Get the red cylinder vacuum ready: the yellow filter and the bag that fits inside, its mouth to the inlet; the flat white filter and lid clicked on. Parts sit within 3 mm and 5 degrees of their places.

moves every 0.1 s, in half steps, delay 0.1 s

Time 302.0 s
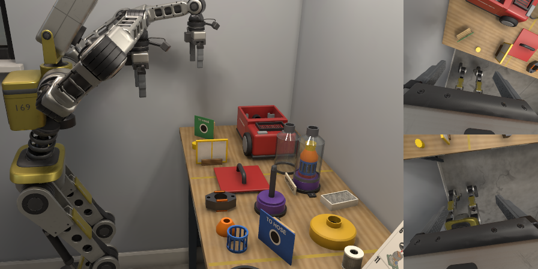C524 R456598546500600500527500404110e448557476 L498594627500600500527500404110e429556639

hold
R499500502
R496500505503502502500
R490502510508504506500
R484504518512506511500
R477504525514510515500
R472502534519514519500e500504497
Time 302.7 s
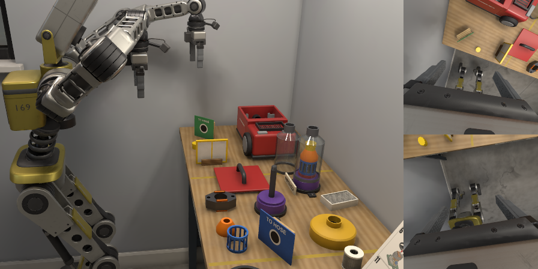C524 R453599549494600506523508403110e449558475 L498594627500600500527500404110e429556639

R465498541524516525500e498504493
R460492548527520530500e500508493
R455484554528524536500e503512492
R455476558531530543500e503514492
R457464562532534548500e503516490
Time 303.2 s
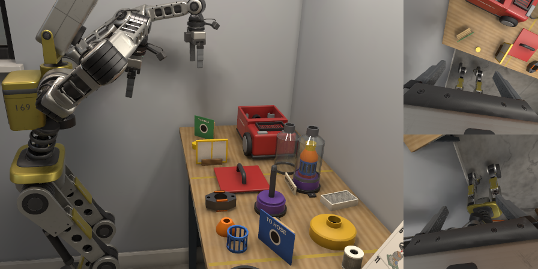C524 R443597561472591532500533406110e449560473 L498594627500600500527500404110e429556639

R460452565532538554500e502516487
R467440565532542561500e502518487
R480428565531546570500e502520487
R497418562529550576500e502522484
R517410557527554582500e502522484
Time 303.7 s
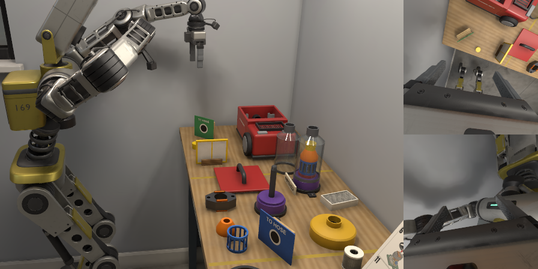C524 R435581579451553569444541428110e450565470 L498594627500600500527500404110e429556639

R539408548525556588500e500524483
R563414539522556595500e499524484
R587426530518558600500e499524484
R610442516517558605500e499524484
R625464502515558608500
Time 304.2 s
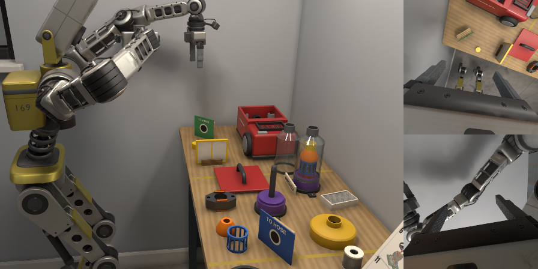C524 R450559590474501596406479475110e449570466 L498594627500600500527500404110e429556639

R635494488513558611500
R637522476510558612500
R629548466507556612500
R620566459509556616500
R607580452513558621500
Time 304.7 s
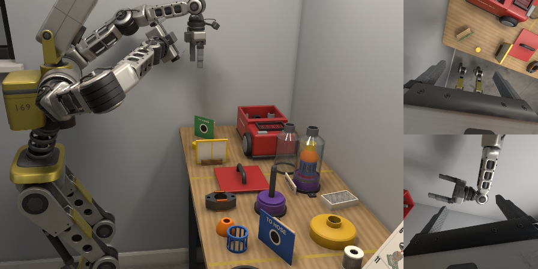C524 R485563584533495594467406507110e448575463 L498594627500600500527500404110e429556639

R592592446517560622500
R571602441518562617500
R547608436517564612500
R525610432515564605500
R504608431510566597500
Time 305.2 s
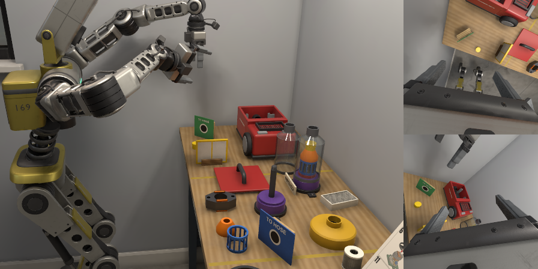C524 R504590569563539567567428480110e449577463 L498594627500600500527500404110e429556639

R485602429506566589500
R468592432501566583500
R457582434499564576500
R449568438495560568500
R445556440491554560500e505506504
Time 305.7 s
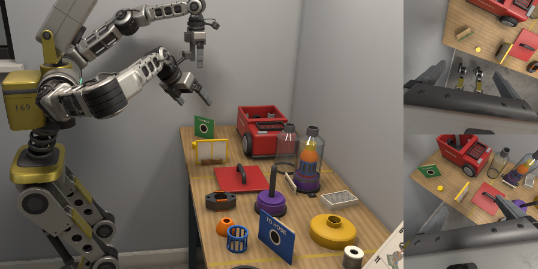C524 R498614551545582535572489432110e450578463 L498594627500600500527500404110e429556639

R443544446486550552500e506508502
R444534451485544544500e505506504
R448524456484538538500
R454516461485534534500
R459510468487528528500
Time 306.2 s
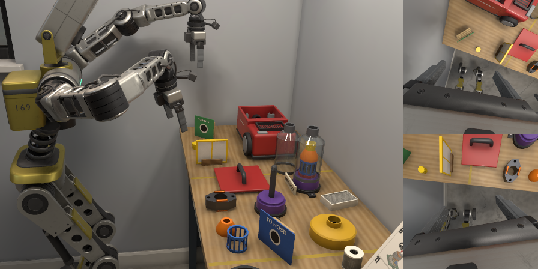C524 R483624537515598511539504408110e451579464 L498594627500600500527500404110e429556639

R466506475487522521500
R474504481489516514500
R483502485492512511500
R492502491
hold
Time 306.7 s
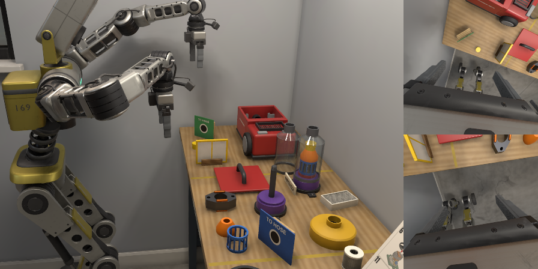C524 R476625531501600500522500403110e451579464 L498594627500600500527500404110e429556639

hold
R500500500
hold
L498500496500498500460
L489500477500484500460
L480500453500468500460e490486507
Re503506500 L469500427500452500460e486478499
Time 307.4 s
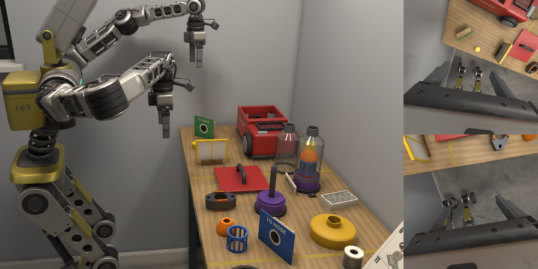C524 R476626531500600500522500403110e451579464 L496594624500600500535500406069e428555640

L462500413500440500467
L460500409500438500500e486478482
L463500416500442500500
L471500434499454502500
L480500456499468502500
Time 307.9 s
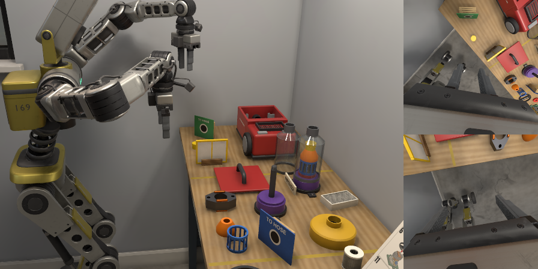C524 R476626531500600500522500403110e451580464 L487594602500600501576500435035e424549635

L489500477498484499500
L498500493
hold
hold
B500500499
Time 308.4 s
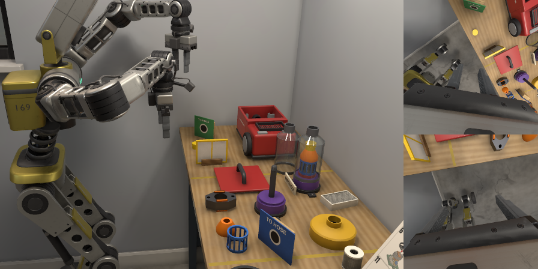C524 R476626531501600500522500403110e451579464 L485594597500600500583500444035e423548634

B500500493
B500500481
R498500499 B500500466
L500500497 B500500453
R500500497500502500500 B500500443
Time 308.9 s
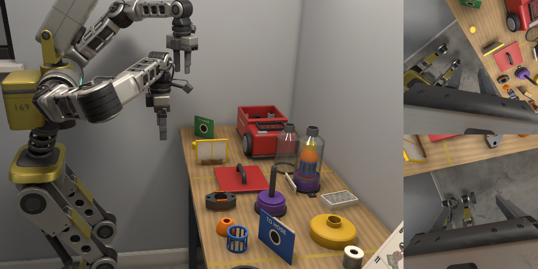C524 R473626524500600500516500401110e441580457 L487594589500600500578500438035e430548629

L500500497 B500500434
B500500428
R498500499 B500500425
B500500425
L500500500 B500500428
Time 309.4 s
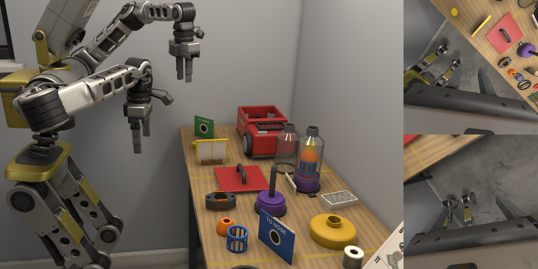C524 R459626500500600500489500401110e411580443 L490594559500600500560500420035e444548612

B500500434
B500500442
B500500452
R502500501 B500500464
L502500501 B500500478
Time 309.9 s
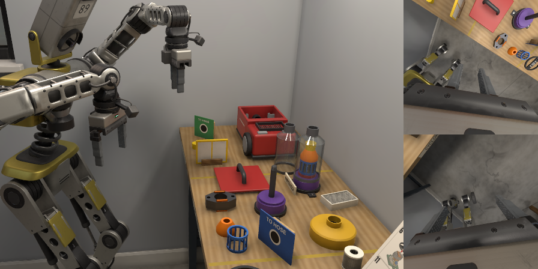C524 R443626482501600500468500405110e385580438 L486594534500600500541500409035e452548596

B501500491
R503500502 L502500504 B507500499
B519500501
B532500500
L504502498502500501500 B544500499
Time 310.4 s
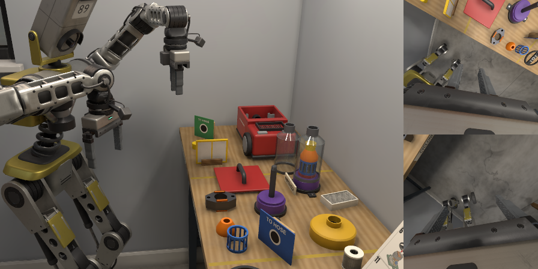C524 R445625480501600500465500406110e391579435 L489594530501600500539499408035e460548593

R501502498502498501500 B553500500
B560500500
L503502500 B564500500
B565500499
B564500499
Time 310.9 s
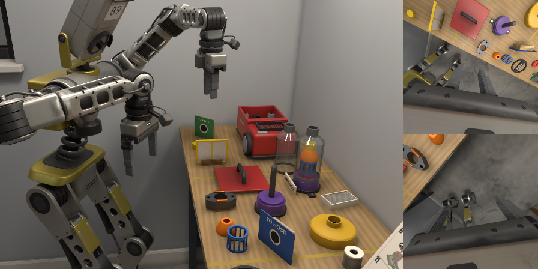C524 R475626470500600500466500406110e421580426 L519594521500600500538500408035e490548583

B560500499
B553500500
B545500500
B534500500
B522500500
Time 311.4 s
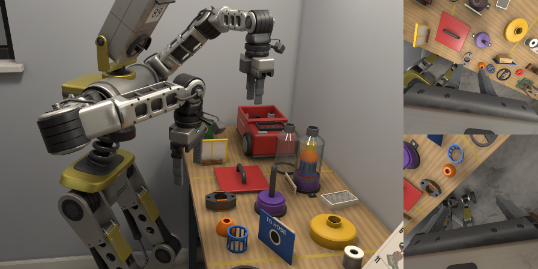C524 R502626461500600500466500406110e446580418 L547594512500600500538500408035e516548575

B509500500
B501500504
B499500511
B500500520
B501500528
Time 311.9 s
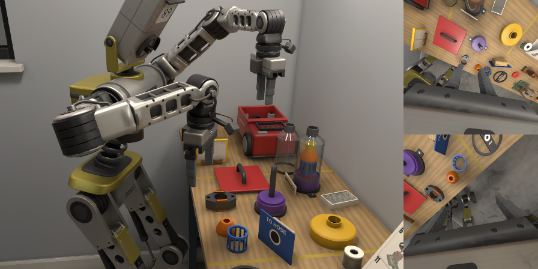C524 R507626462500600500468500405110e452580418 L550594513500600500540500408035e517548577

R502500501 B500500537
L500500503 B500500545
B500500552
R502500501 B501500558
B501500564
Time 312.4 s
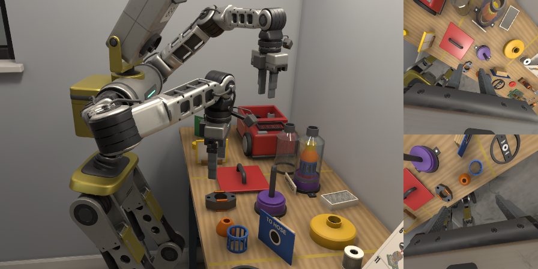C524 R520626474500600500483500401110e474580422 L554594532500600500554500416035e510548591

B500500570
B500500574
L499498502 B500500578
R502500501 B500500580
B500500583
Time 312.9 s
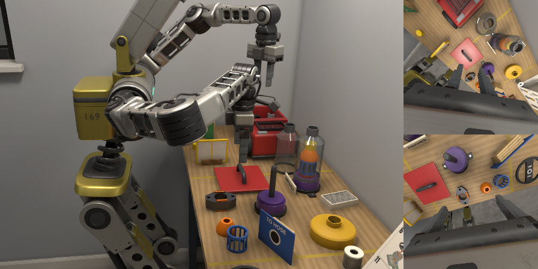C524 R536626499500600500510500401110e507579437 L554594563500600500575500434035e495548609

B500500584
B500500584
B500500582
B500500581
B500500578
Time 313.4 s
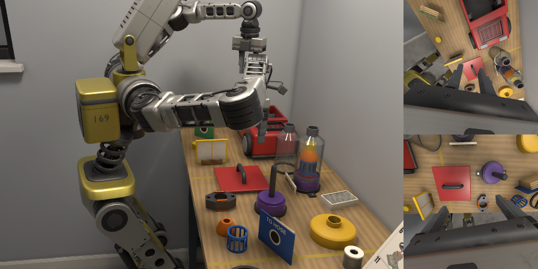C524 R545626531500600500540500408110e536579464 L542594598500600500592500460035e473548623

B500500575
B500500570
B500500565
B500500559
R500500497 B500500553
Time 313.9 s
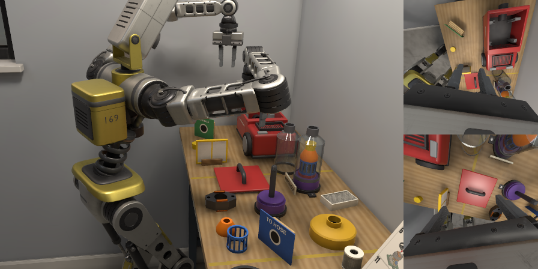C524 R545626560500600500563500422110e554579491 L525594624500600500599500485035e451548630

B500500545
L501500498 B500500537
B500500530
B500500522
B500500513
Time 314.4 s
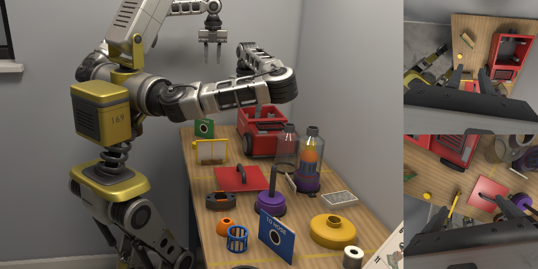C524 R542626575500600500574500432110e560580507 L512594635500600500600500500035e440548631

R501500498 L501500498
hold
hold
hold
R479518502500516500460 L498524503500488500500
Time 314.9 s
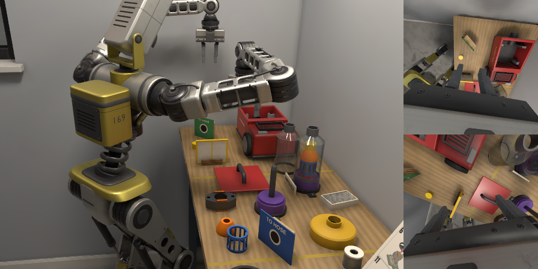C524 R541626576500600500575500433110e560580507 L511594636500600500600500501035e440548630

R455540504500532500460 L495552504500474500500e491516526
R434560506500548500460 L494580505500460500500
R420570508500560500470 L492598507500452500500
R418574507500564500500 L490610507500446500500e494530535
R422568507500560500500 L490614507500444500500
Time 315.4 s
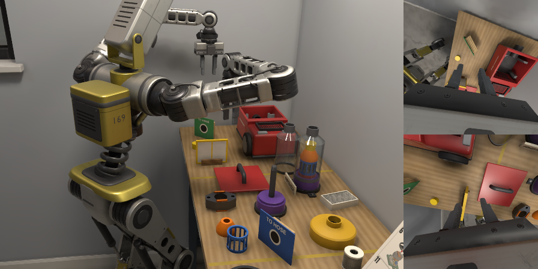C524 R526639578500600500544500410040e561580517 L510613637499600500595500532035e438554638

R439552505502546501500 L490614507500442500500
R459534502502532501500 L491612508501442498500
R480518500 L492604507501448498500e513524509
L491592506500454500500e516522505
R500500500499502502500 L493568502500466500500e513518502
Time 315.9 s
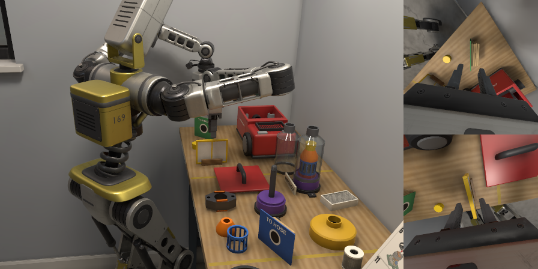C524 R514649579500600500515500401040e561581525 L507642639500600500567500574035e441561642

L496544502500478500500e509514502
R500498500500500500500 L499522502500488500500
hold
hold
hold
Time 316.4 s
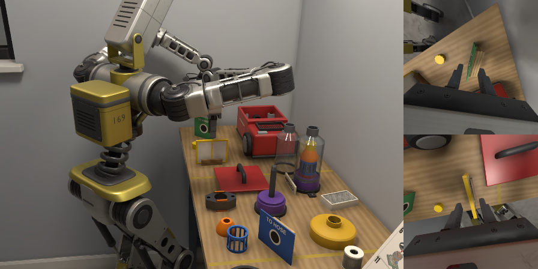C524 R514649579500600500514500401040e561581525 L506651640499600500555500583035e442563642

hold
R500518500e500500503 L500516500500500500495
R500534500 L500534500
R501540498 L500542500500500500495
R501534498 L500534500
R500522500 L500520500500500500495
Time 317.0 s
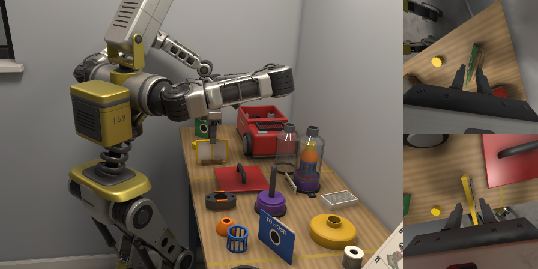C524 R515657578500600500514500401040e562584527 L506658640499600500555500583025e444567643

R499510502500500500495
R500504500 L500500500500500500495
R500502500500500500495 L500500500
L500500500500500500495
R500500500500500500495
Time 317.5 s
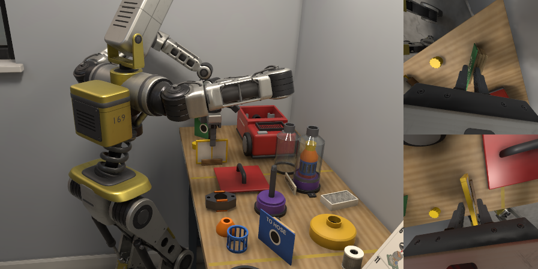C524 R514658579500600500514500401030e562585527 L506659640499600500555500583010e444568643

L500500500500500500497
R500500500500500500495
L500500500500500500497
R500500500500500500495
hold
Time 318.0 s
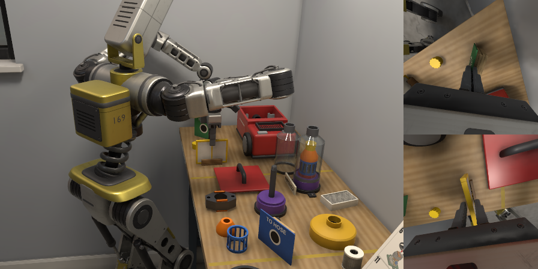C524 R514658579500600500514500401015e562585527 L506659640499600500555500583002e444568643

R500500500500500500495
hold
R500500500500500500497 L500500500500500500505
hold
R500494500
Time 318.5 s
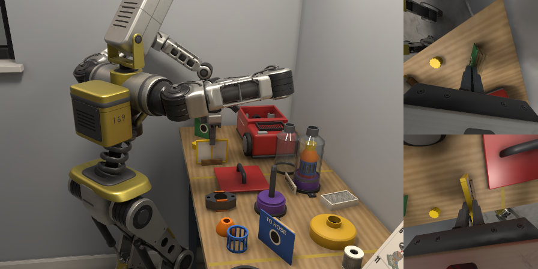C524 R514658579500600500514500401009e562585527 L506659640499600500555500583002e444568643

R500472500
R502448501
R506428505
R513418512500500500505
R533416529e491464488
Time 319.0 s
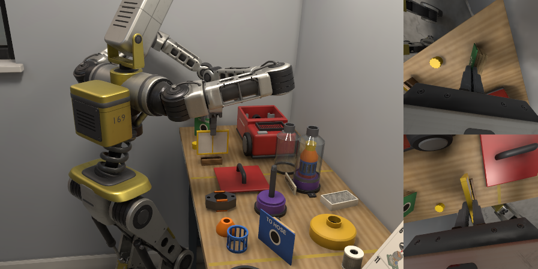C524 R516644580500600500514500401010e561579524 L506659640499600500555500583002e444568643

R552416548e491466498
R563420559e492474511
R570428567e492480521
R578446573e491484533
R585462577501500498500
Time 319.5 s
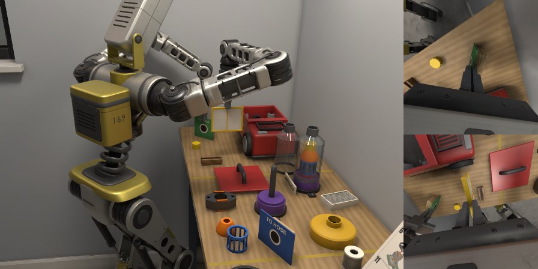C524 R533624596499600500515500401009e558572528 L506659640499600500555500583002e444568643

R588482580
R591494582
R593502583
R591504582e477510575
R583510576e472512579
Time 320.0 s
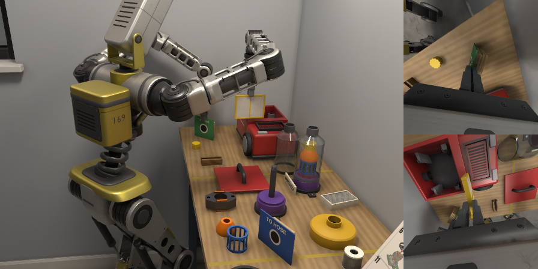C524 R557621617499600500515500401009e554574545 L506659640499600500555500583002e444568643

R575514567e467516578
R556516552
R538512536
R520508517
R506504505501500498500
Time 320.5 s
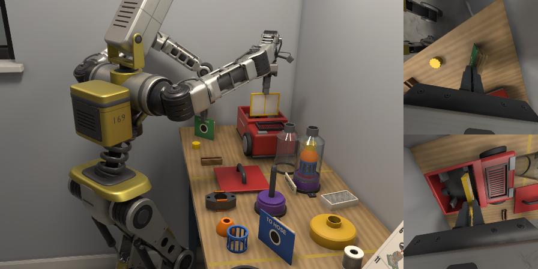C524 R569624629500600500515500401009e547578561 L506659640499600500555500583002e444568643

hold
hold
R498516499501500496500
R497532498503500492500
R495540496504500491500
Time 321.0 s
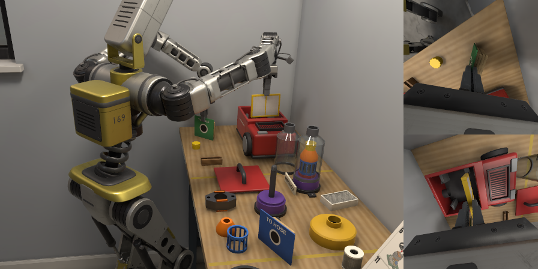C524 R569627629503600502515501401009e549579558 L506659640499600500555500583002e444568643

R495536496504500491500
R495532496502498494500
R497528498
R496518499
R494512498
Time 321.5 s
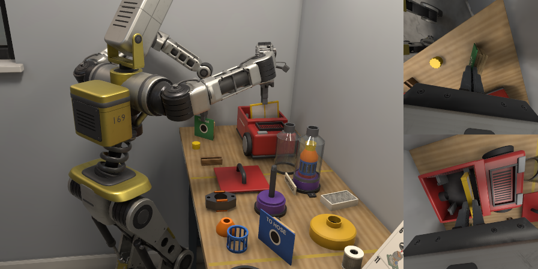C524 R568634628508600504515503401009e552581555 L506659640499600500555500583002e444568643

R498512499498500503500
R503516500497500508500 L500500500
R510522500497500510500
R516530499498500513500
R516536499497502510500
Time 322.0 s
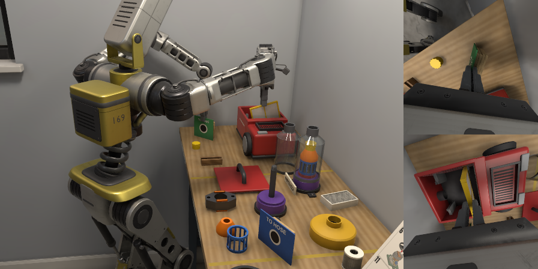C524 R568636628501600503516503401010e552584556 L506659640499600500555500583002e444568643

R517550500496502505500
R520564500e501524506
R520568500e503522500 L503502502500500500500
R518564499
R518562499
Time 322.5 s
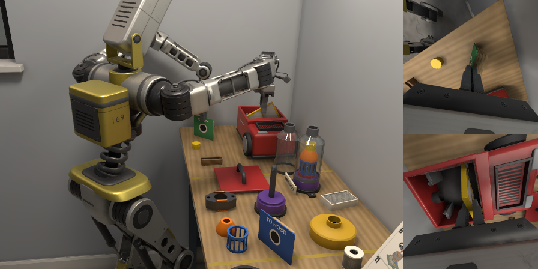C524 R568645629499600502515502401010e552587558 L505658639500600500555500583002e444567643

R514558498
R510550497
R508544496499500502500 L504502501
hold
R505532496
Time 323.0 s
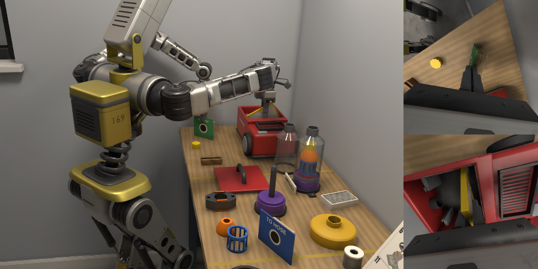C524 R569650629500600503515503401010e552590558 L506659640500600500555500583002e444567643

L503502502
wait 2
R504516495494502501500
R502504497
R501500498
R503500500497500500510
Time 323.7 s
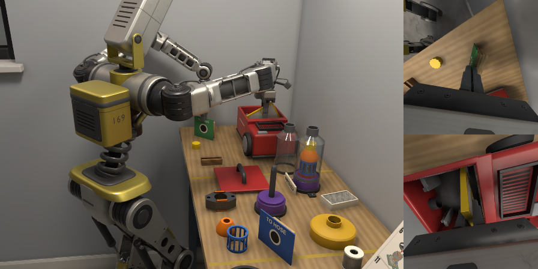C524 R569650629500600501515501401010e552590558 L506659640499600500555500583002e444568643

R503500500498500499508
R500500500
hold
hold
R497496500502500491500
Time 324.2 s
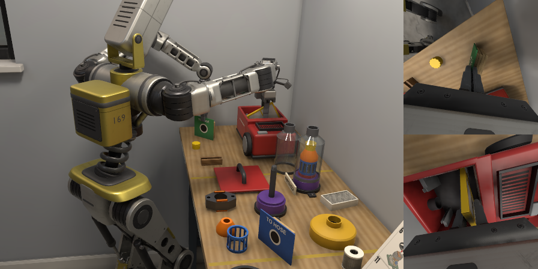C524 R569650629500600500515500401017e551590559 L506659640500600500555500583002e444567643

R494492501504500481500
R491488498505500474500
R491488498505500469500
R491486498505500466500e499466487
R491484498505502466500
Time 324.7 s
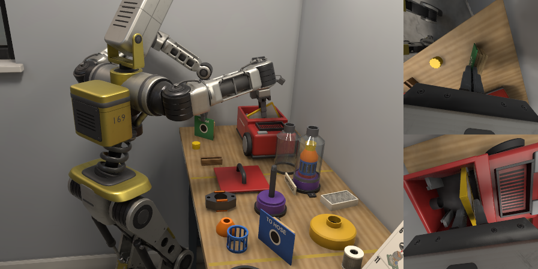C524 R568647629521598504515501401017e553583555 L506659640500600500555500583002e444568643

R491484498505500466500
R493486500504500471500
R493490500502500477500
R496492499502500484500
hold
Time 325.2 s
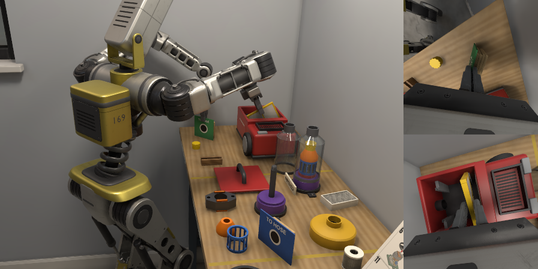C524 R566643628546589508515501401017e551578555 L506659640500600500556500583002e444567643

hold
R497504500500500497495
hold
R497504500498500496497
R497504500
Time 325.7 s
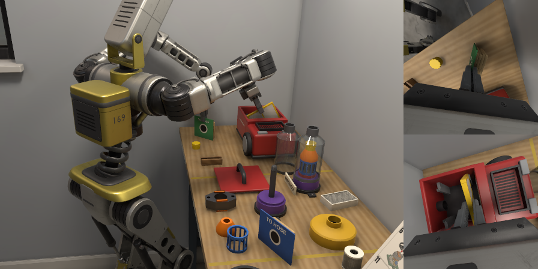C524 R566643628547588508514502401010e551578554 L506659640500600501556499583002e444567643

R497504500498500496497
hold
hold
hold
R498496499499500502500
R500490500498500509500
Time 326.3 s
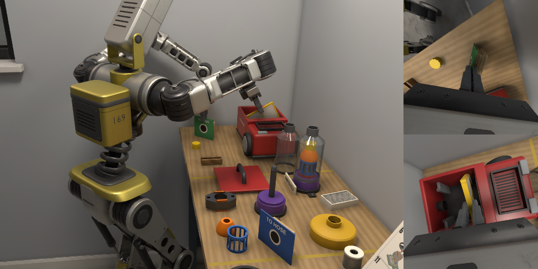C524 R566643628546589508514502401009e551578554 L506659640500600500556500583002e444567643

R500486500498500513500
R502486501496500519500
R503488500495500524500
R504486501497500525500
R507486500497500525500
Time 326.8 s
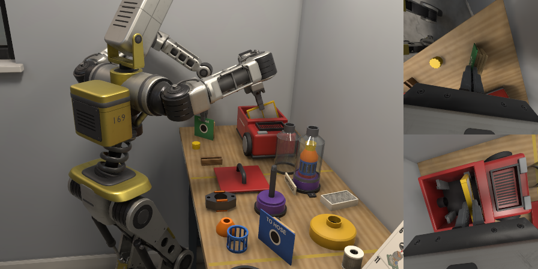C524 R566639628529596505514501401009e552579554 L506659640500600500555500583002e444568643

R506486502498500523500
R506488502497500520500
R507490500497500518500
R504492501498500513500
R503496500500500507500
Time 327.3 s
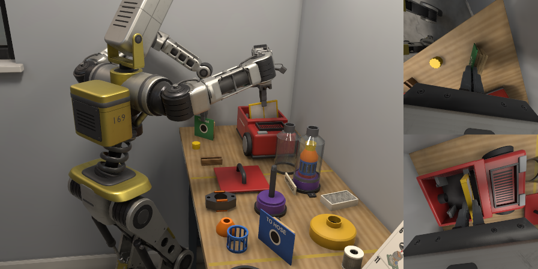C524 R568636628511599503514501401009e552581556 L506659640500600500555500583002e444567643

R502498501500500503500
hold
hold
hold
R498500499499498502500
R497500500
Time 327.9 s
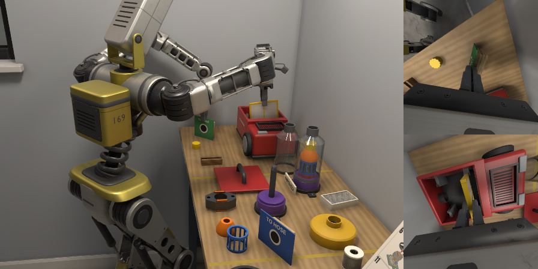C524 R568636629509600503514501401009e552581556 L506659640500600500555500583002e444567643

R497500500499500504500
R500502500
R500504500499500504500
R500504500500500507500
R503506500498500509500
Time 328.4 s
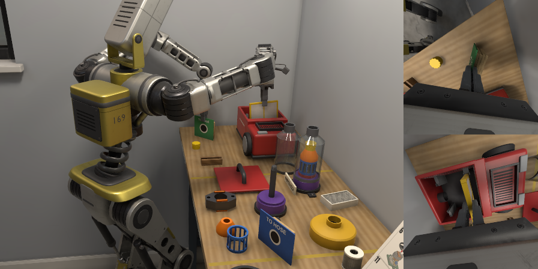C524 R568636629506600502514501401009e551582557 L506659640500600500555500583002e444567643

R502508501500500507500
R502510501498500506500
R502512501498500506500
R503514500
R503516500501500506500
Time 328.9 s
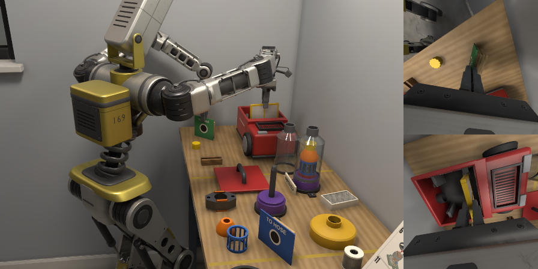C524 R569639629501600501514501401009e551585558 L506659640500600500555500583002e444568643

R504518501
R504516501e499502502
R502510501
hold
hold
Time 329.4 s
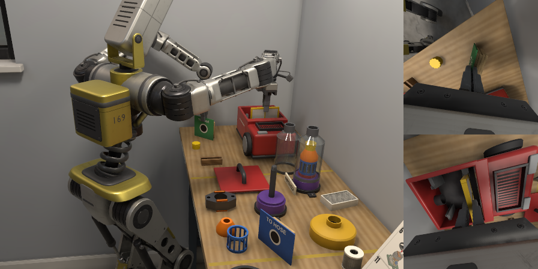C524 R570642629499600501514501401009e551586559 L506659640500600500555500583002e444567643

hold
R500514500499500502500
R500530500
R500538500
R500534500
R500530500
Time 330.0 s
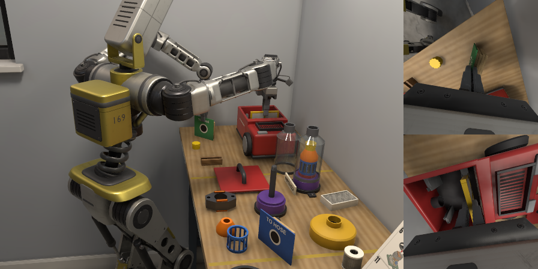C524 R570648629498600501514501401009e551590559 L506659640500600500555500583002e444567643

R500524500
R500518500
R500510500
R500504500
hold
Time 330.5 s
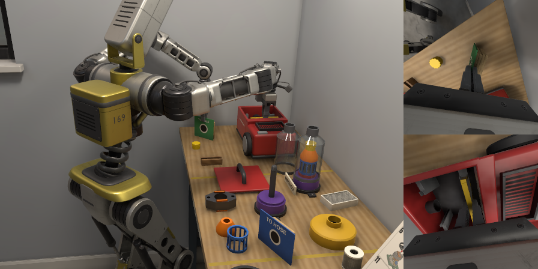C524 R570653629498600501514501401009e551592559 L506659640500600500555500583002e444567643

hold
R500502500500500500508 L500474500
L500446500
L500420500500498500500e478460489
R500496500 L500404500500494500500e476454485
R500478500 L500390500500490500500e475452484
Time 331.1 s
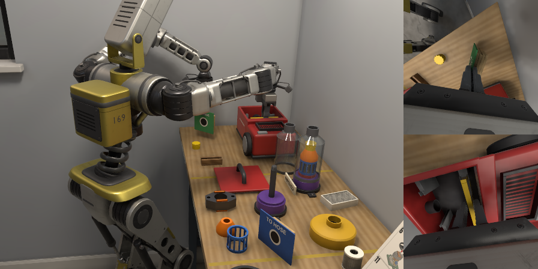C524 R570654629498600501514501401017e551592559 L506646640500600500554500584002e440560641

R500456500 L500386500500490500500e476456482
R500438500 L500392500500490500500e480462480
R500426500500502500500 L500402500499490502500e485468479
R500412500498506499500 L500426500499492502500
R500404500500508497500 L500452500500496500500
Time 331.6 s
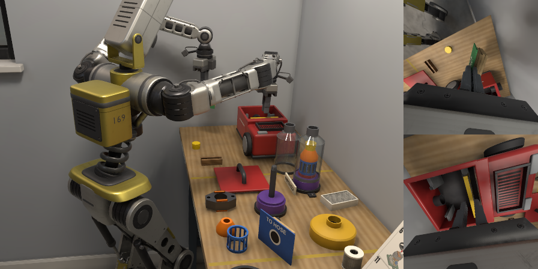C524 R570639629498600501513501401017e550584560 L506618640500600500546500589002e435550637

R500410500500508497500 L500478500500498500500
R501424498498508499500e479462512
R500444500
R500462500500502500500 L500500500
R500480500500502500500
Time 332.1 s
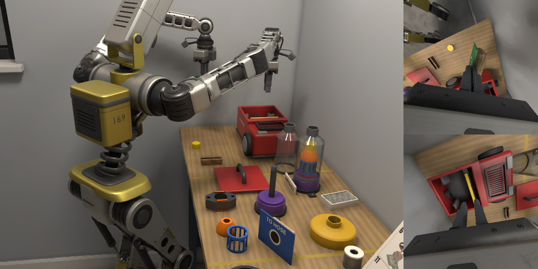C524 R570619629500600500507500400017e546576562 L506614640500600500545500589002e435550636

hold
hold
hold
B500500496
B502500486
B503500471
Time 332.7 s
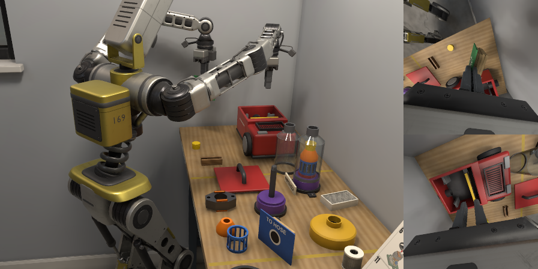C524 R571617628500600500506500400017e546575561 L507614639500600500546500589002e436550636

L503500500 B505500456
R502500497 L502500497 B506500444
R502500497 L502500497 B507499435
B508499429
B508499427
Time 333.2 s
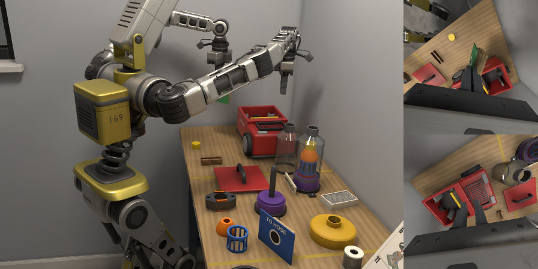C524 R586617603500600500486500401017e549575540 L526614626500600500562500578002e458550637

B508500428
B507500433
B506500441
B505500452
B504500465
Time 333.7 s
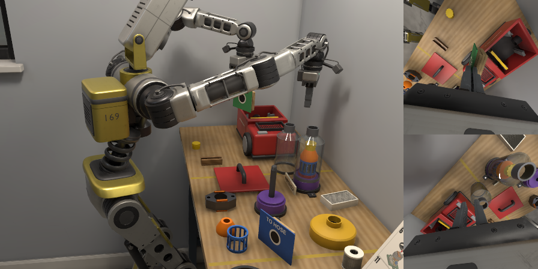C524 R599617567500600500463500407017e548575516 L546614605499600500579500561002e482550632

R499500502 B502500480
R499500504 L498500503
hold
hold
hold
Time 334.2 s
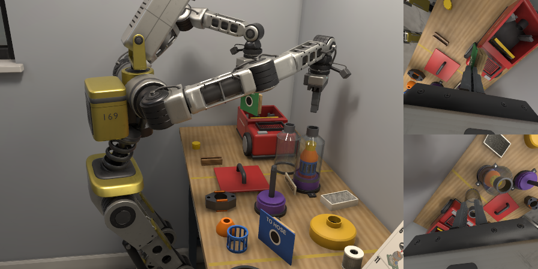C524 R600617560500600500458500409017e547575514 L549614600500600500582500557002e485550631

hold
R506502475500488500540 L505502514500516500500
R515502446500476500540 L509504529500534500500e505522526
R525504419500466500540 L515508543500550500500e509534539
R530506403500458500529 L518510553500560500500
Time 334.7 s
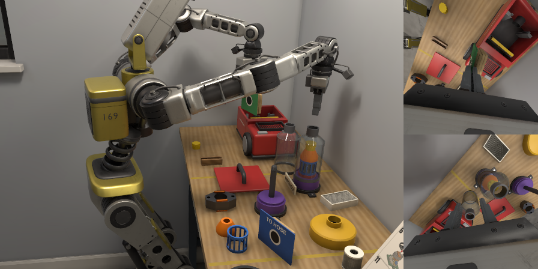C524 R602618553500600500469500405058e548576506 L550614604500600500591500542002e486554636

R531508394500454500500 L519510559500568500500
R531508391500452500500 L519510559500570500500
R532506392500450500500 L521510560500570500500
R532510392500452500500e497506463 L521510560500572500500e506526519
R528530404499456502500 L519510561503572500500e505522514
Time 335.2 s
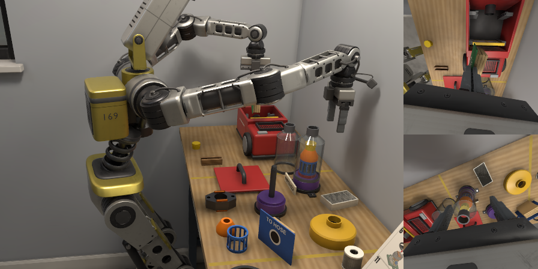C524 R611619524500600501512501401085e548579491 L556617620500600500598500481002e488562643

R526550420498464499500 L519510559503572500500e506524512
R520574453498476499500 L521510560500572500500e509528512
R513588479500488500500 L521510560500572500500e508526509
R507596498 L521510560500572500500e512526504
R505594504 L521510560500572500500e514526498
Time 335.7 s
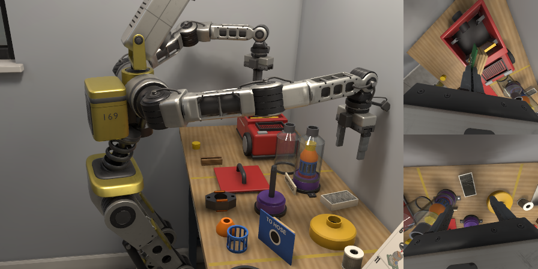C524 R616637510499600500535500406085e549587486 L561620636500600500566500425002e490569646

R504592505 L521512560500568500500
R501588506 L518514560502560501500
R498578509 L515514551502546501500
R497570508 L513514537501532498500
R495558506 L506508519501518498500
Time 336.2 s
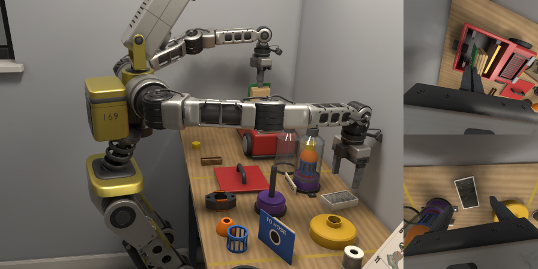C524 R616660512499600500534500406085e549598487 L566623651500600500520501402002e495577644

R495544506 L502502507
R496522505
R499506502
R500500500
hold
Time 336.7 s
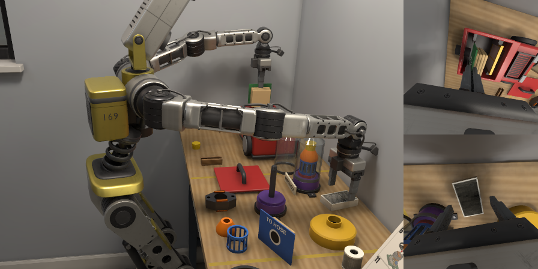C524 R616668513500600500534500406085e549601487 L566624652500600501515501401002e495577643

R500502500 L500502500
R500514503 L498516499501500496500
R500528503 L496530499502500491500
R500534503 L493536500501500488500
R502530501 L494536498499500487500
R500520500 L497532498
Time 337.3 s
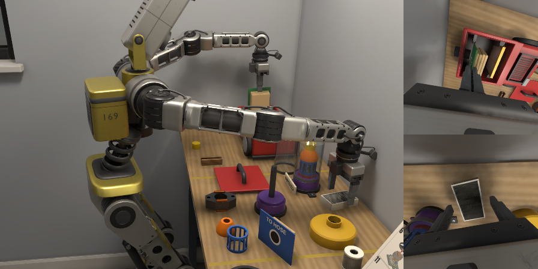C524 R616674513499600500534500406085e550605489 L565630652507600502515501401002e489578652

R500510500500500500495 L498528499500500497500e493502510
L496518499
L491508498
R500498500500500500495 L494506498500500503500
L500510500500500507500
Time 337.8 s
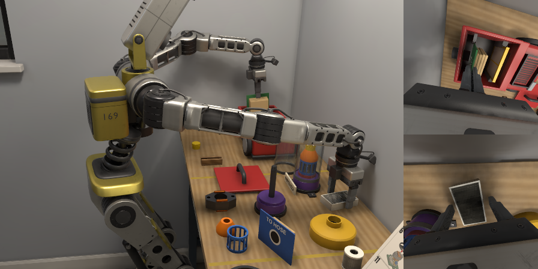C524 R616676513499600500534501406075e550605489 L564635652510599502515501401002e487578654

R500500500500500500495 L507516500498500513500
L510522503498500513500
R500500500500500500495 L509528502497500510500
L504532501499500504500
R500500500500500500495 L503538500
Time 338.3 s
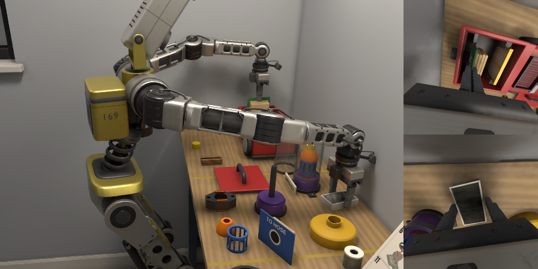C524 R616676513499600500534500406065e550605489 L566641652501600500515500401002e494584648

L500544500
R500500500500500500495 L500544500
L500538500
R500500500500500500495 L502526501
L500518500
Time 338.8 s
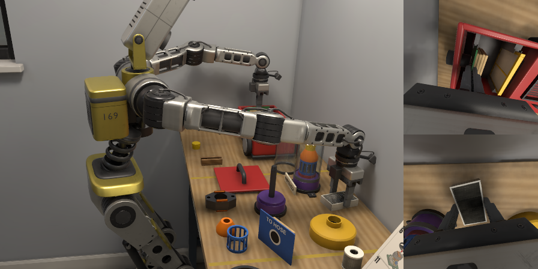C524 R616676513499600500534501406057e550605489 L566651652501600501515501401002e494589649

L500510500
L500506500
hold
hold
R502472497500500500490 L501500498500500500511
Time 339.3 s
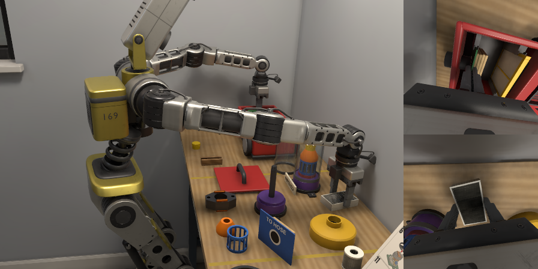C524 R616676513499600500534501406057e550605490 L566653652501600501515501401002e494590649

R504442495
R506420492e499454487 L500500500
R504412491 L499498502
R501400496 L499478502
R499392502 L500456500e498472496
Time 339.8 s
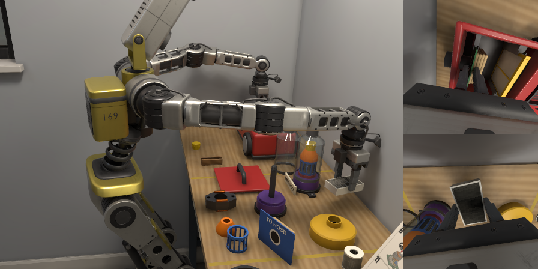C524 R617655512500600501534501406057e549595487 L566652652501600501515501401013e494589649

R498382503 L500436500500498500500
R495376506 L500426500500496500500
R493372510 L500414500500492500500
R489376514 L500406500499488502500
R480394540500502500500e491446536 L498410499499486502500
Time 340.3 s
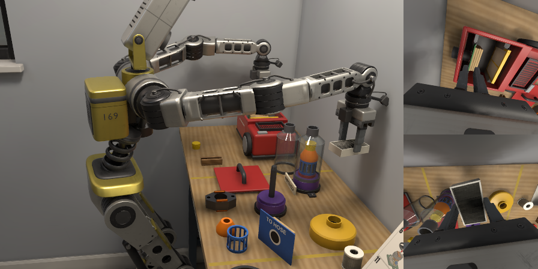C524 R615622514500600501534501406057e548581491 L566631652501600500520500402013e494580646

R468420571500504500500e492452531 L500422497500488500500
R456456597499508502500 L500444500500490500500
R448488611500508500500 L500462500
R446504617500508500500 L500482500
R448506618500508500500e499492539 L500494500500498500500
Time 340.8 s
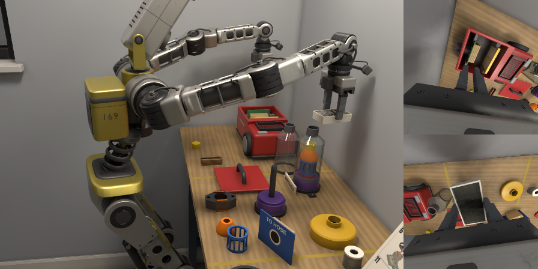C524 R604611539500600500529500404057e547574498 L566617652500600500527500404013e496575641

R448510618502508501500e499492552
R448514618502508501500
R447522615502508501500
R449530614500508500500
R449540609500506500500
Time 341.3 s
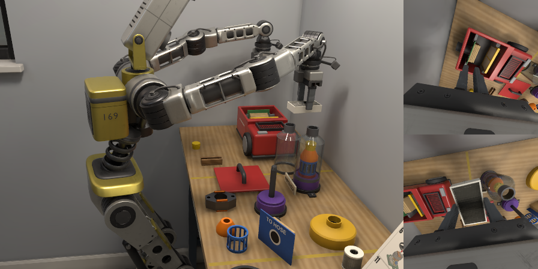C524 R590616570499600500521500402057e546574514 L566617652500600500528500404013e496575641

R451546608500506500500e487514572
R452548606503506500500
R451550603503506500500
R458554588500506500500
R466556570500504500500
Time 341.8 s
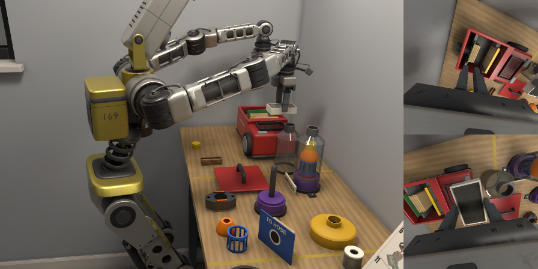C524 R577630597499600500516500401057e542581534 L566617652500600500528500404013e496575641

R477550548
R485538531
R494520515
hold
hold
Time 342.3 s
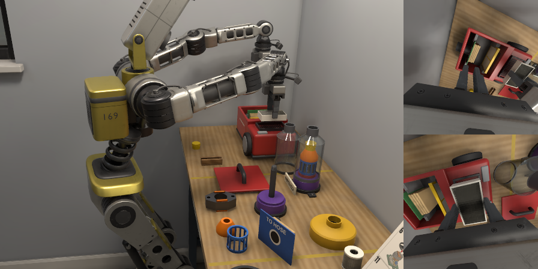C524 R573638605499600501515501401057e539586541 L566617652500600500528500404013e496575641

hold
hold
R502506501508502496500
R502514501518502493500e525492449
R501516498522500494500
R500516500519500494500
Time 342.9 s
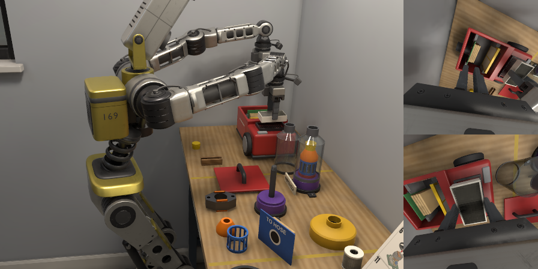C524 R573640605503600509514508401057e544585532 L566617652500600500528500404013e496575641

R499516502512500497500
R498518499
R496512495
R494508491
R496506492493500502500
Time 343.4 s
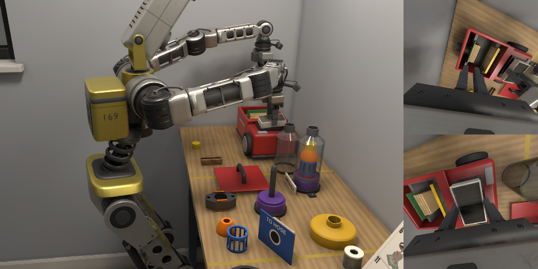C524 R573644604505599516515515402057e546586527 L566617652500600500528500404013e496575641

R497510498485500507500
R500516500478498509500
R500518503478500509500
R500520503484500505500
R502520501
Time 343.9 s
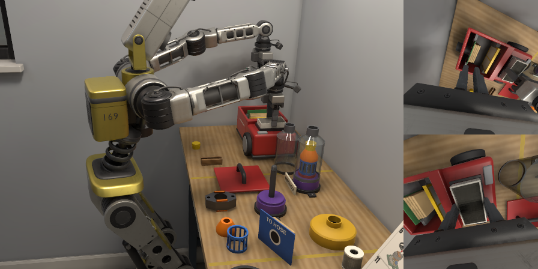C524 R573647605499600503514503401057e541590539 L566617652500600500528500404013e496575641

R500522500
R500528500
R500536500
R500544500
R500544500
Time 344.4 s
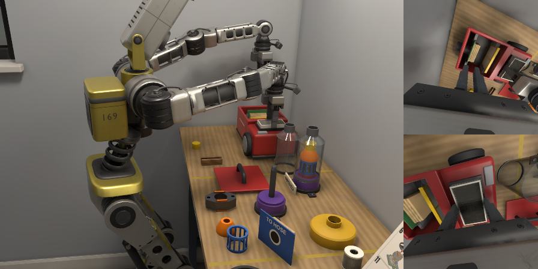C524 R573648605500600501514501401057e541591540 L566617652501600500528500404013e496575641

R500542500
R500530500
R500516500
R500504500
R500496500
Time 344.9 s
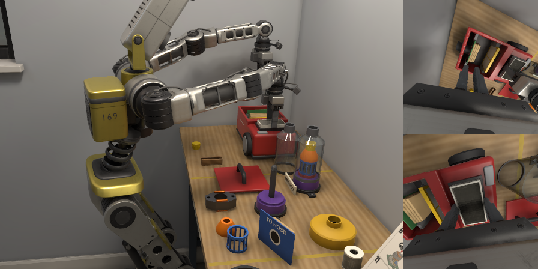C524 R573648605500600502514502401057e541590540 L566617652501600500528500404013e496576641

R500494500
hold
hold
R500496500499500502510
R500498500499500502509
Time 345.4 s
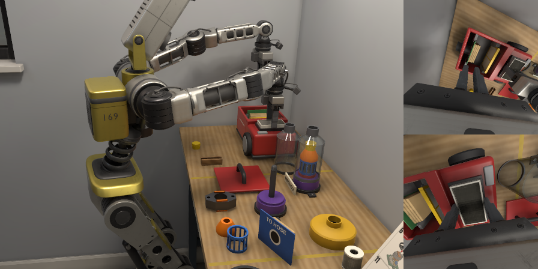C524 R573648605500600502514502401065e541590539 L566617652500600500528500404013e496575641

hold
R498498499
R501476496
R504448488500502500500e502466491 L500502497500502500537
R513428465500506500500e509454467 L495508474502514501500
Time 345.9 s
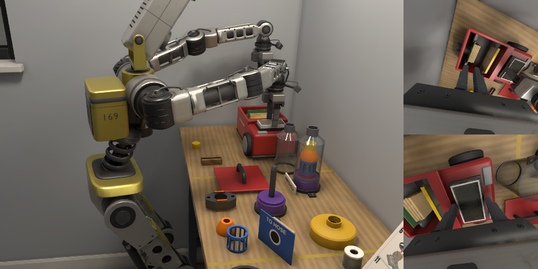C524 R574642604499600501514501401066e541587539 L566617652500600500527500404031e496575641

R525422439500512500500e518450446 L488516446500526500500
R536428414499516502500 L480524416500540500500e471480529
R538436404499518502500 L474530397500550500500e477482521
R541450396500520500500 L471536387500554500500e490490510
R545460392500520500500 L471536384500556500500e498494499
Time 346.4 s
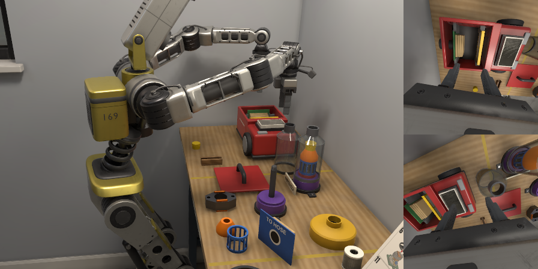C524 R582624582500600501499501400066e546576519 L561624630501600501490501400050e490571646

R546468390499520502500 L471536381499558502500
R546472390497520500500 L470536379499558502500
R546476387498520499500 L471538381499558502500
R546480387500518500500 L471538381500558500500e526508465
R543484395500518500500 L471538381498558499500e530508455
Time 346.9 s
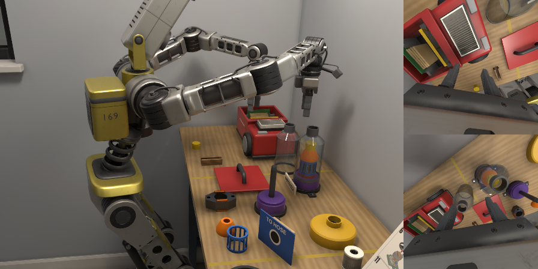C524 R595617552500600501481501402066e547574499 L553634598500600501441501419050e495573640

R539490407498516499500 L472540383498556499500e531510448
R529494430498512499500 L473544385499554502500
R520496453500508500500 L473548385499552502500
R509498477 L472556390500548500500
L473562395500544500500
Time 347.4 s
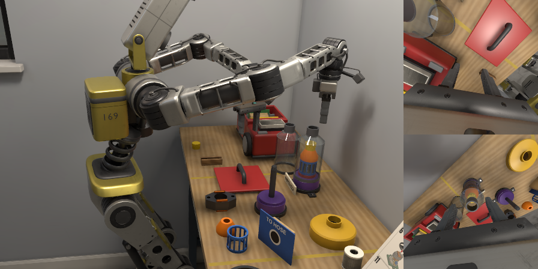C524 R602615535500600501472501404066e546575491 L545647567500600500410500457050e504578624

L477562403498538499500e523532428
L480556413498534499500
L483542435500526500500
L489528457500518500500
L495514479
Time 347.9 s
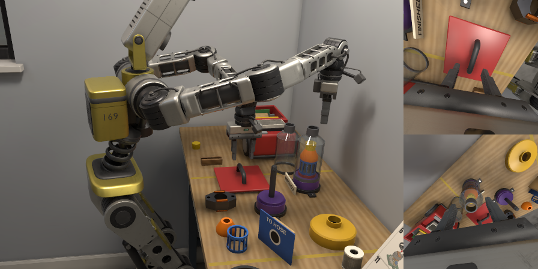C524 R602615535500600501472501404066e546575491 L540659547500600500401500484050e508586609

hold
hold
L500500500
L500504500
L500518500
L500534500
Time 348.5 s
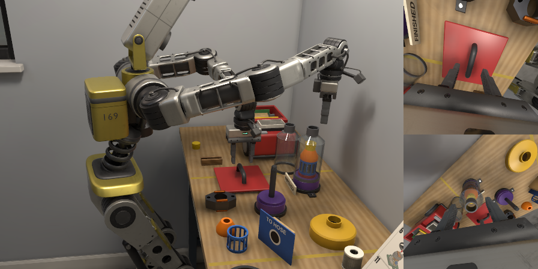C524 R602615535500600501472501404066e546575491 L540662546500600500401501485050e508588608

L500544500
L500546500
L500544500
L500538500e501518496
L500524500e500508497
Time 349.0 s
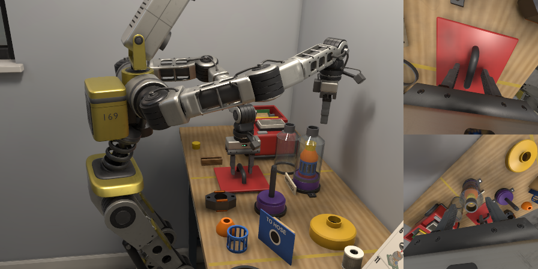C524 R602615535500600501472501404066e546575491 L540673546500600500401500485050e509594607

L501510498500500500460e500502497
L500504500500500500460
L500502500500500500460
L500500500500500500485
L500496500
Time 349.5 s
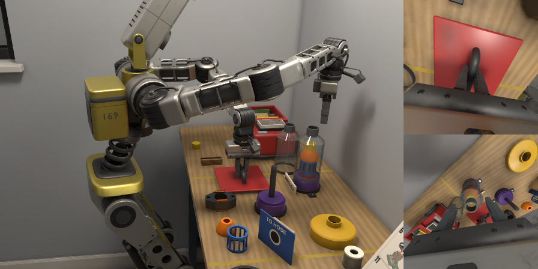C524 R602615535500600501472501404066e546574491 L540674546501600500401501485015e509595606

L500474500
L500446500
L500426503
L501414508e493452517
L505402524e489442524
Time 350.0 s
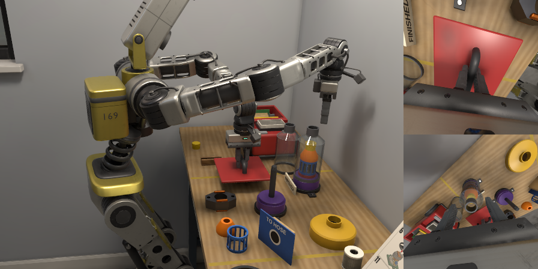C524 R602615535500600501472501404066e546575491 L540660547501600500401501485015e508587609

L506396539e486442537
L508396553e482448549
L510402564e478452553
L513418584e474462565
L515436601e472474571
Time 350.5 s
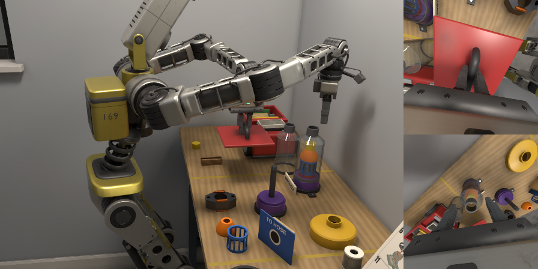C524 R602615535500600501472501404066e546574491 L543634562501600500401501485015e503573622

L519448609e469482572
L518454610e467486568
L517468612e467494565
L517488612e471504560
L517514605e475514554
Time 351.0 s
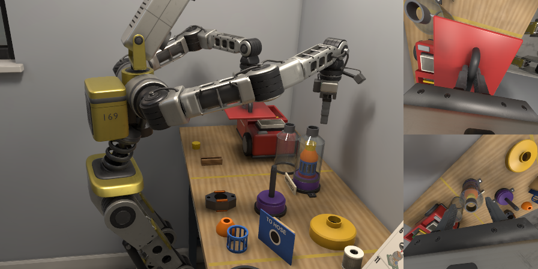C524 R602615535500600501472501404066e546575491 L547624592501600500401501485015e494571641

L515532591e482522544
L510532567e486520532
L507522545
L505510521
L501502506
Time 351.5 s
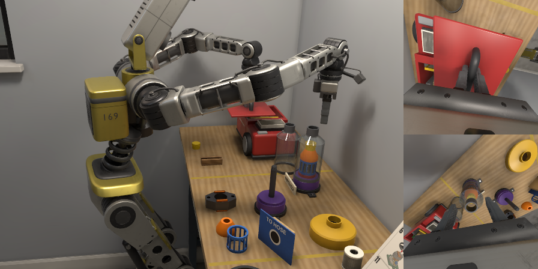C524 R602615535500600501472501404066e546575491 L550631608500600500401500485015e490576649

hold
hold
L512500521
L525502543503502500500
L535504560503500500500
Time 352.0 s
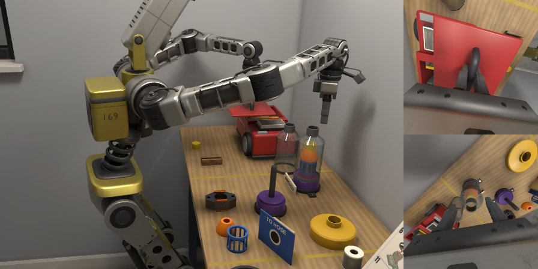C524 R602615535500600501472501404066e546575491 L552631612501600501401501486015e490576649

L537504567504500498500
L539504571
L539506571502500497500e505506496
L539506571505500496500
L537504567
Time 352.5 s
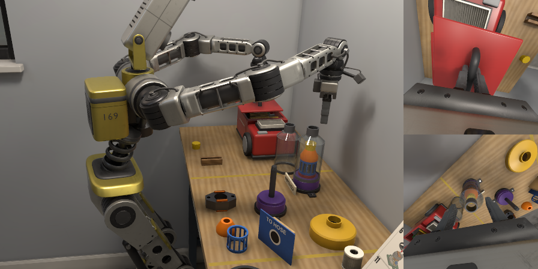C524 R602615535500600501472501404066e546575491 L563633631502600503401503486015e492579649

L531514555
L524524542501500498500
L515530523
L506530509
L500528503501500498500
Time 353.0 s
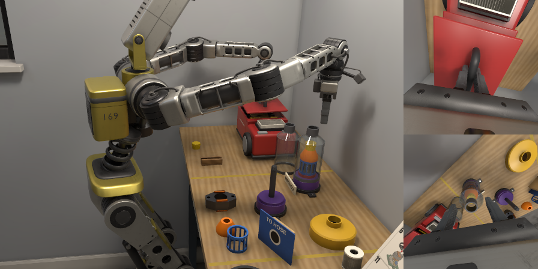C524 R602615535500600501472501404066e546575491 L568639640503600504401504486015e495585647

L499524502
L496514495
L496506492499500502500
L498504496495500504500
L502508501491500506500
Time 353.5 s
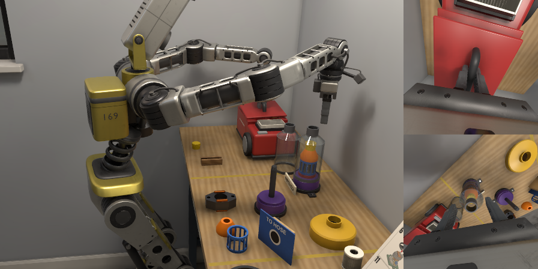C524 R602615535500600501472501404066e546575491 L568643640502600503401503486015e495587648

L503512502494500505500
L502516501
L501516498
L501524498
L501534498
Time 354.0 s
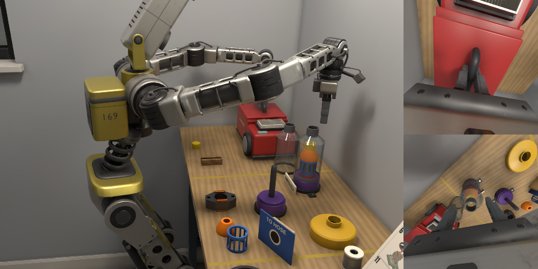C524 R601615535500600501472501404066e546575491 L568644641501600501401501486015e496589646

L500542500499500502500
L500548500
L501554498
R506504502499500502500 L501556498
L500548500
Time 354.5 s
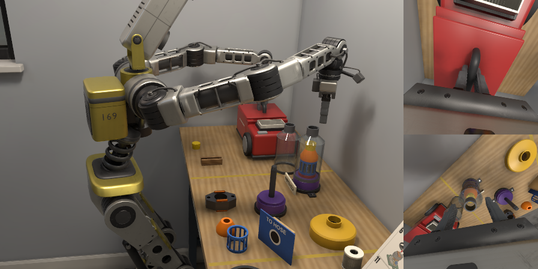C524 R601615535500600501472501404066e546575491 L568645641501600500401501486015e496590646

L501532498e500504500
L501514498
L501502498
L501492498
L501490498
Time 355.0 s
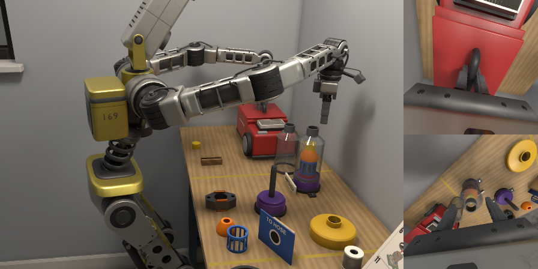C524 R602616535500600500472500404066e546575491 L568645641500600500401500486015e496588647

hold
hold
R500500500
L501492498500500500520
L501494498
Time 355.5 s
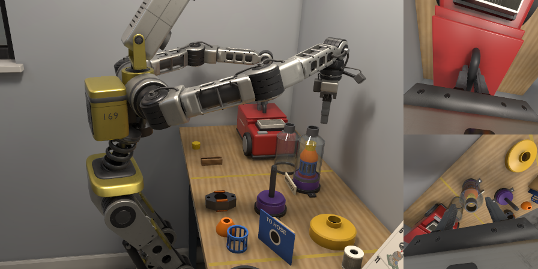C524 R602615535500600500472500404066e546574491 L568645640500600500401500486030e496588646

L500500500
hold
L499498502
L500472500
L500446500
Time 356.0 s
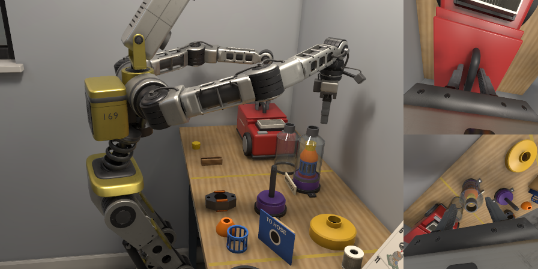C524 R602615535500600500472500404066e546574491 L568643640500600500401500486035e496587646

L500426500
L500416500500496500500
L500410500500490500500
L500412500500482500500
L500428500500482500500
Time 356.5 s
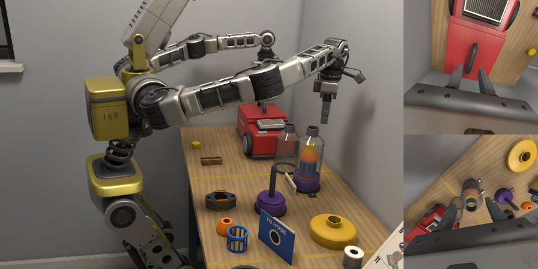C524 R602615535500600500472500404066e546574491 L568620640500600500402500479035e497578641

L500450500500486500500
L500474500500492500500
hold
hold
hold
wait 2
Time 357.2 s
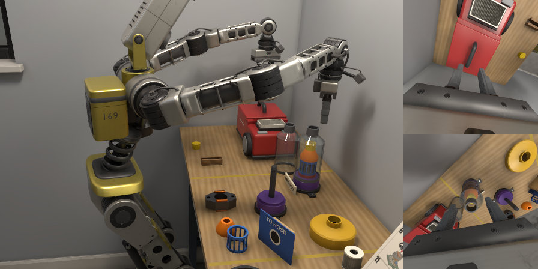C524 R602615535500600500472500404066e546574491 L568614640501600500404500472035e498575638

L502502501
hold
L500502500
hold
hold
hold
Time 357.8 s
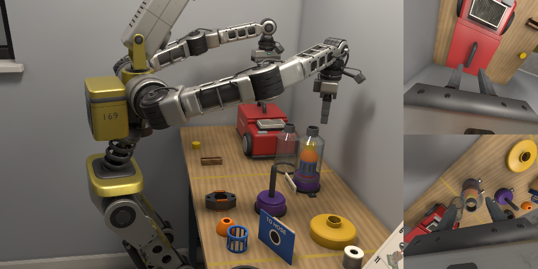C524 R602615535500600500472500404066e546574491 L568614640501600500404500472035e498576638

hold
hold
hold
hold
hold
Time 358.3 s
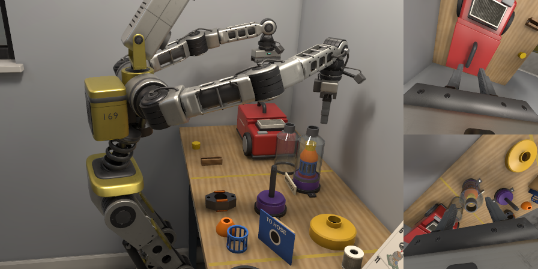C524 R602615535500600500472500404066e546574491 L568614640500600500404500472035e498576638

hold
hold
hold
hold
hold
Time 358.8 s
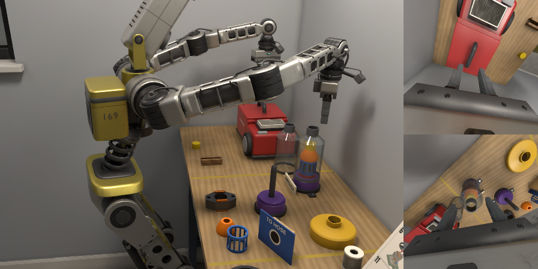C524 R602615535500600500472500404066e546574491 L568614641500600500404500472035e498576638

done
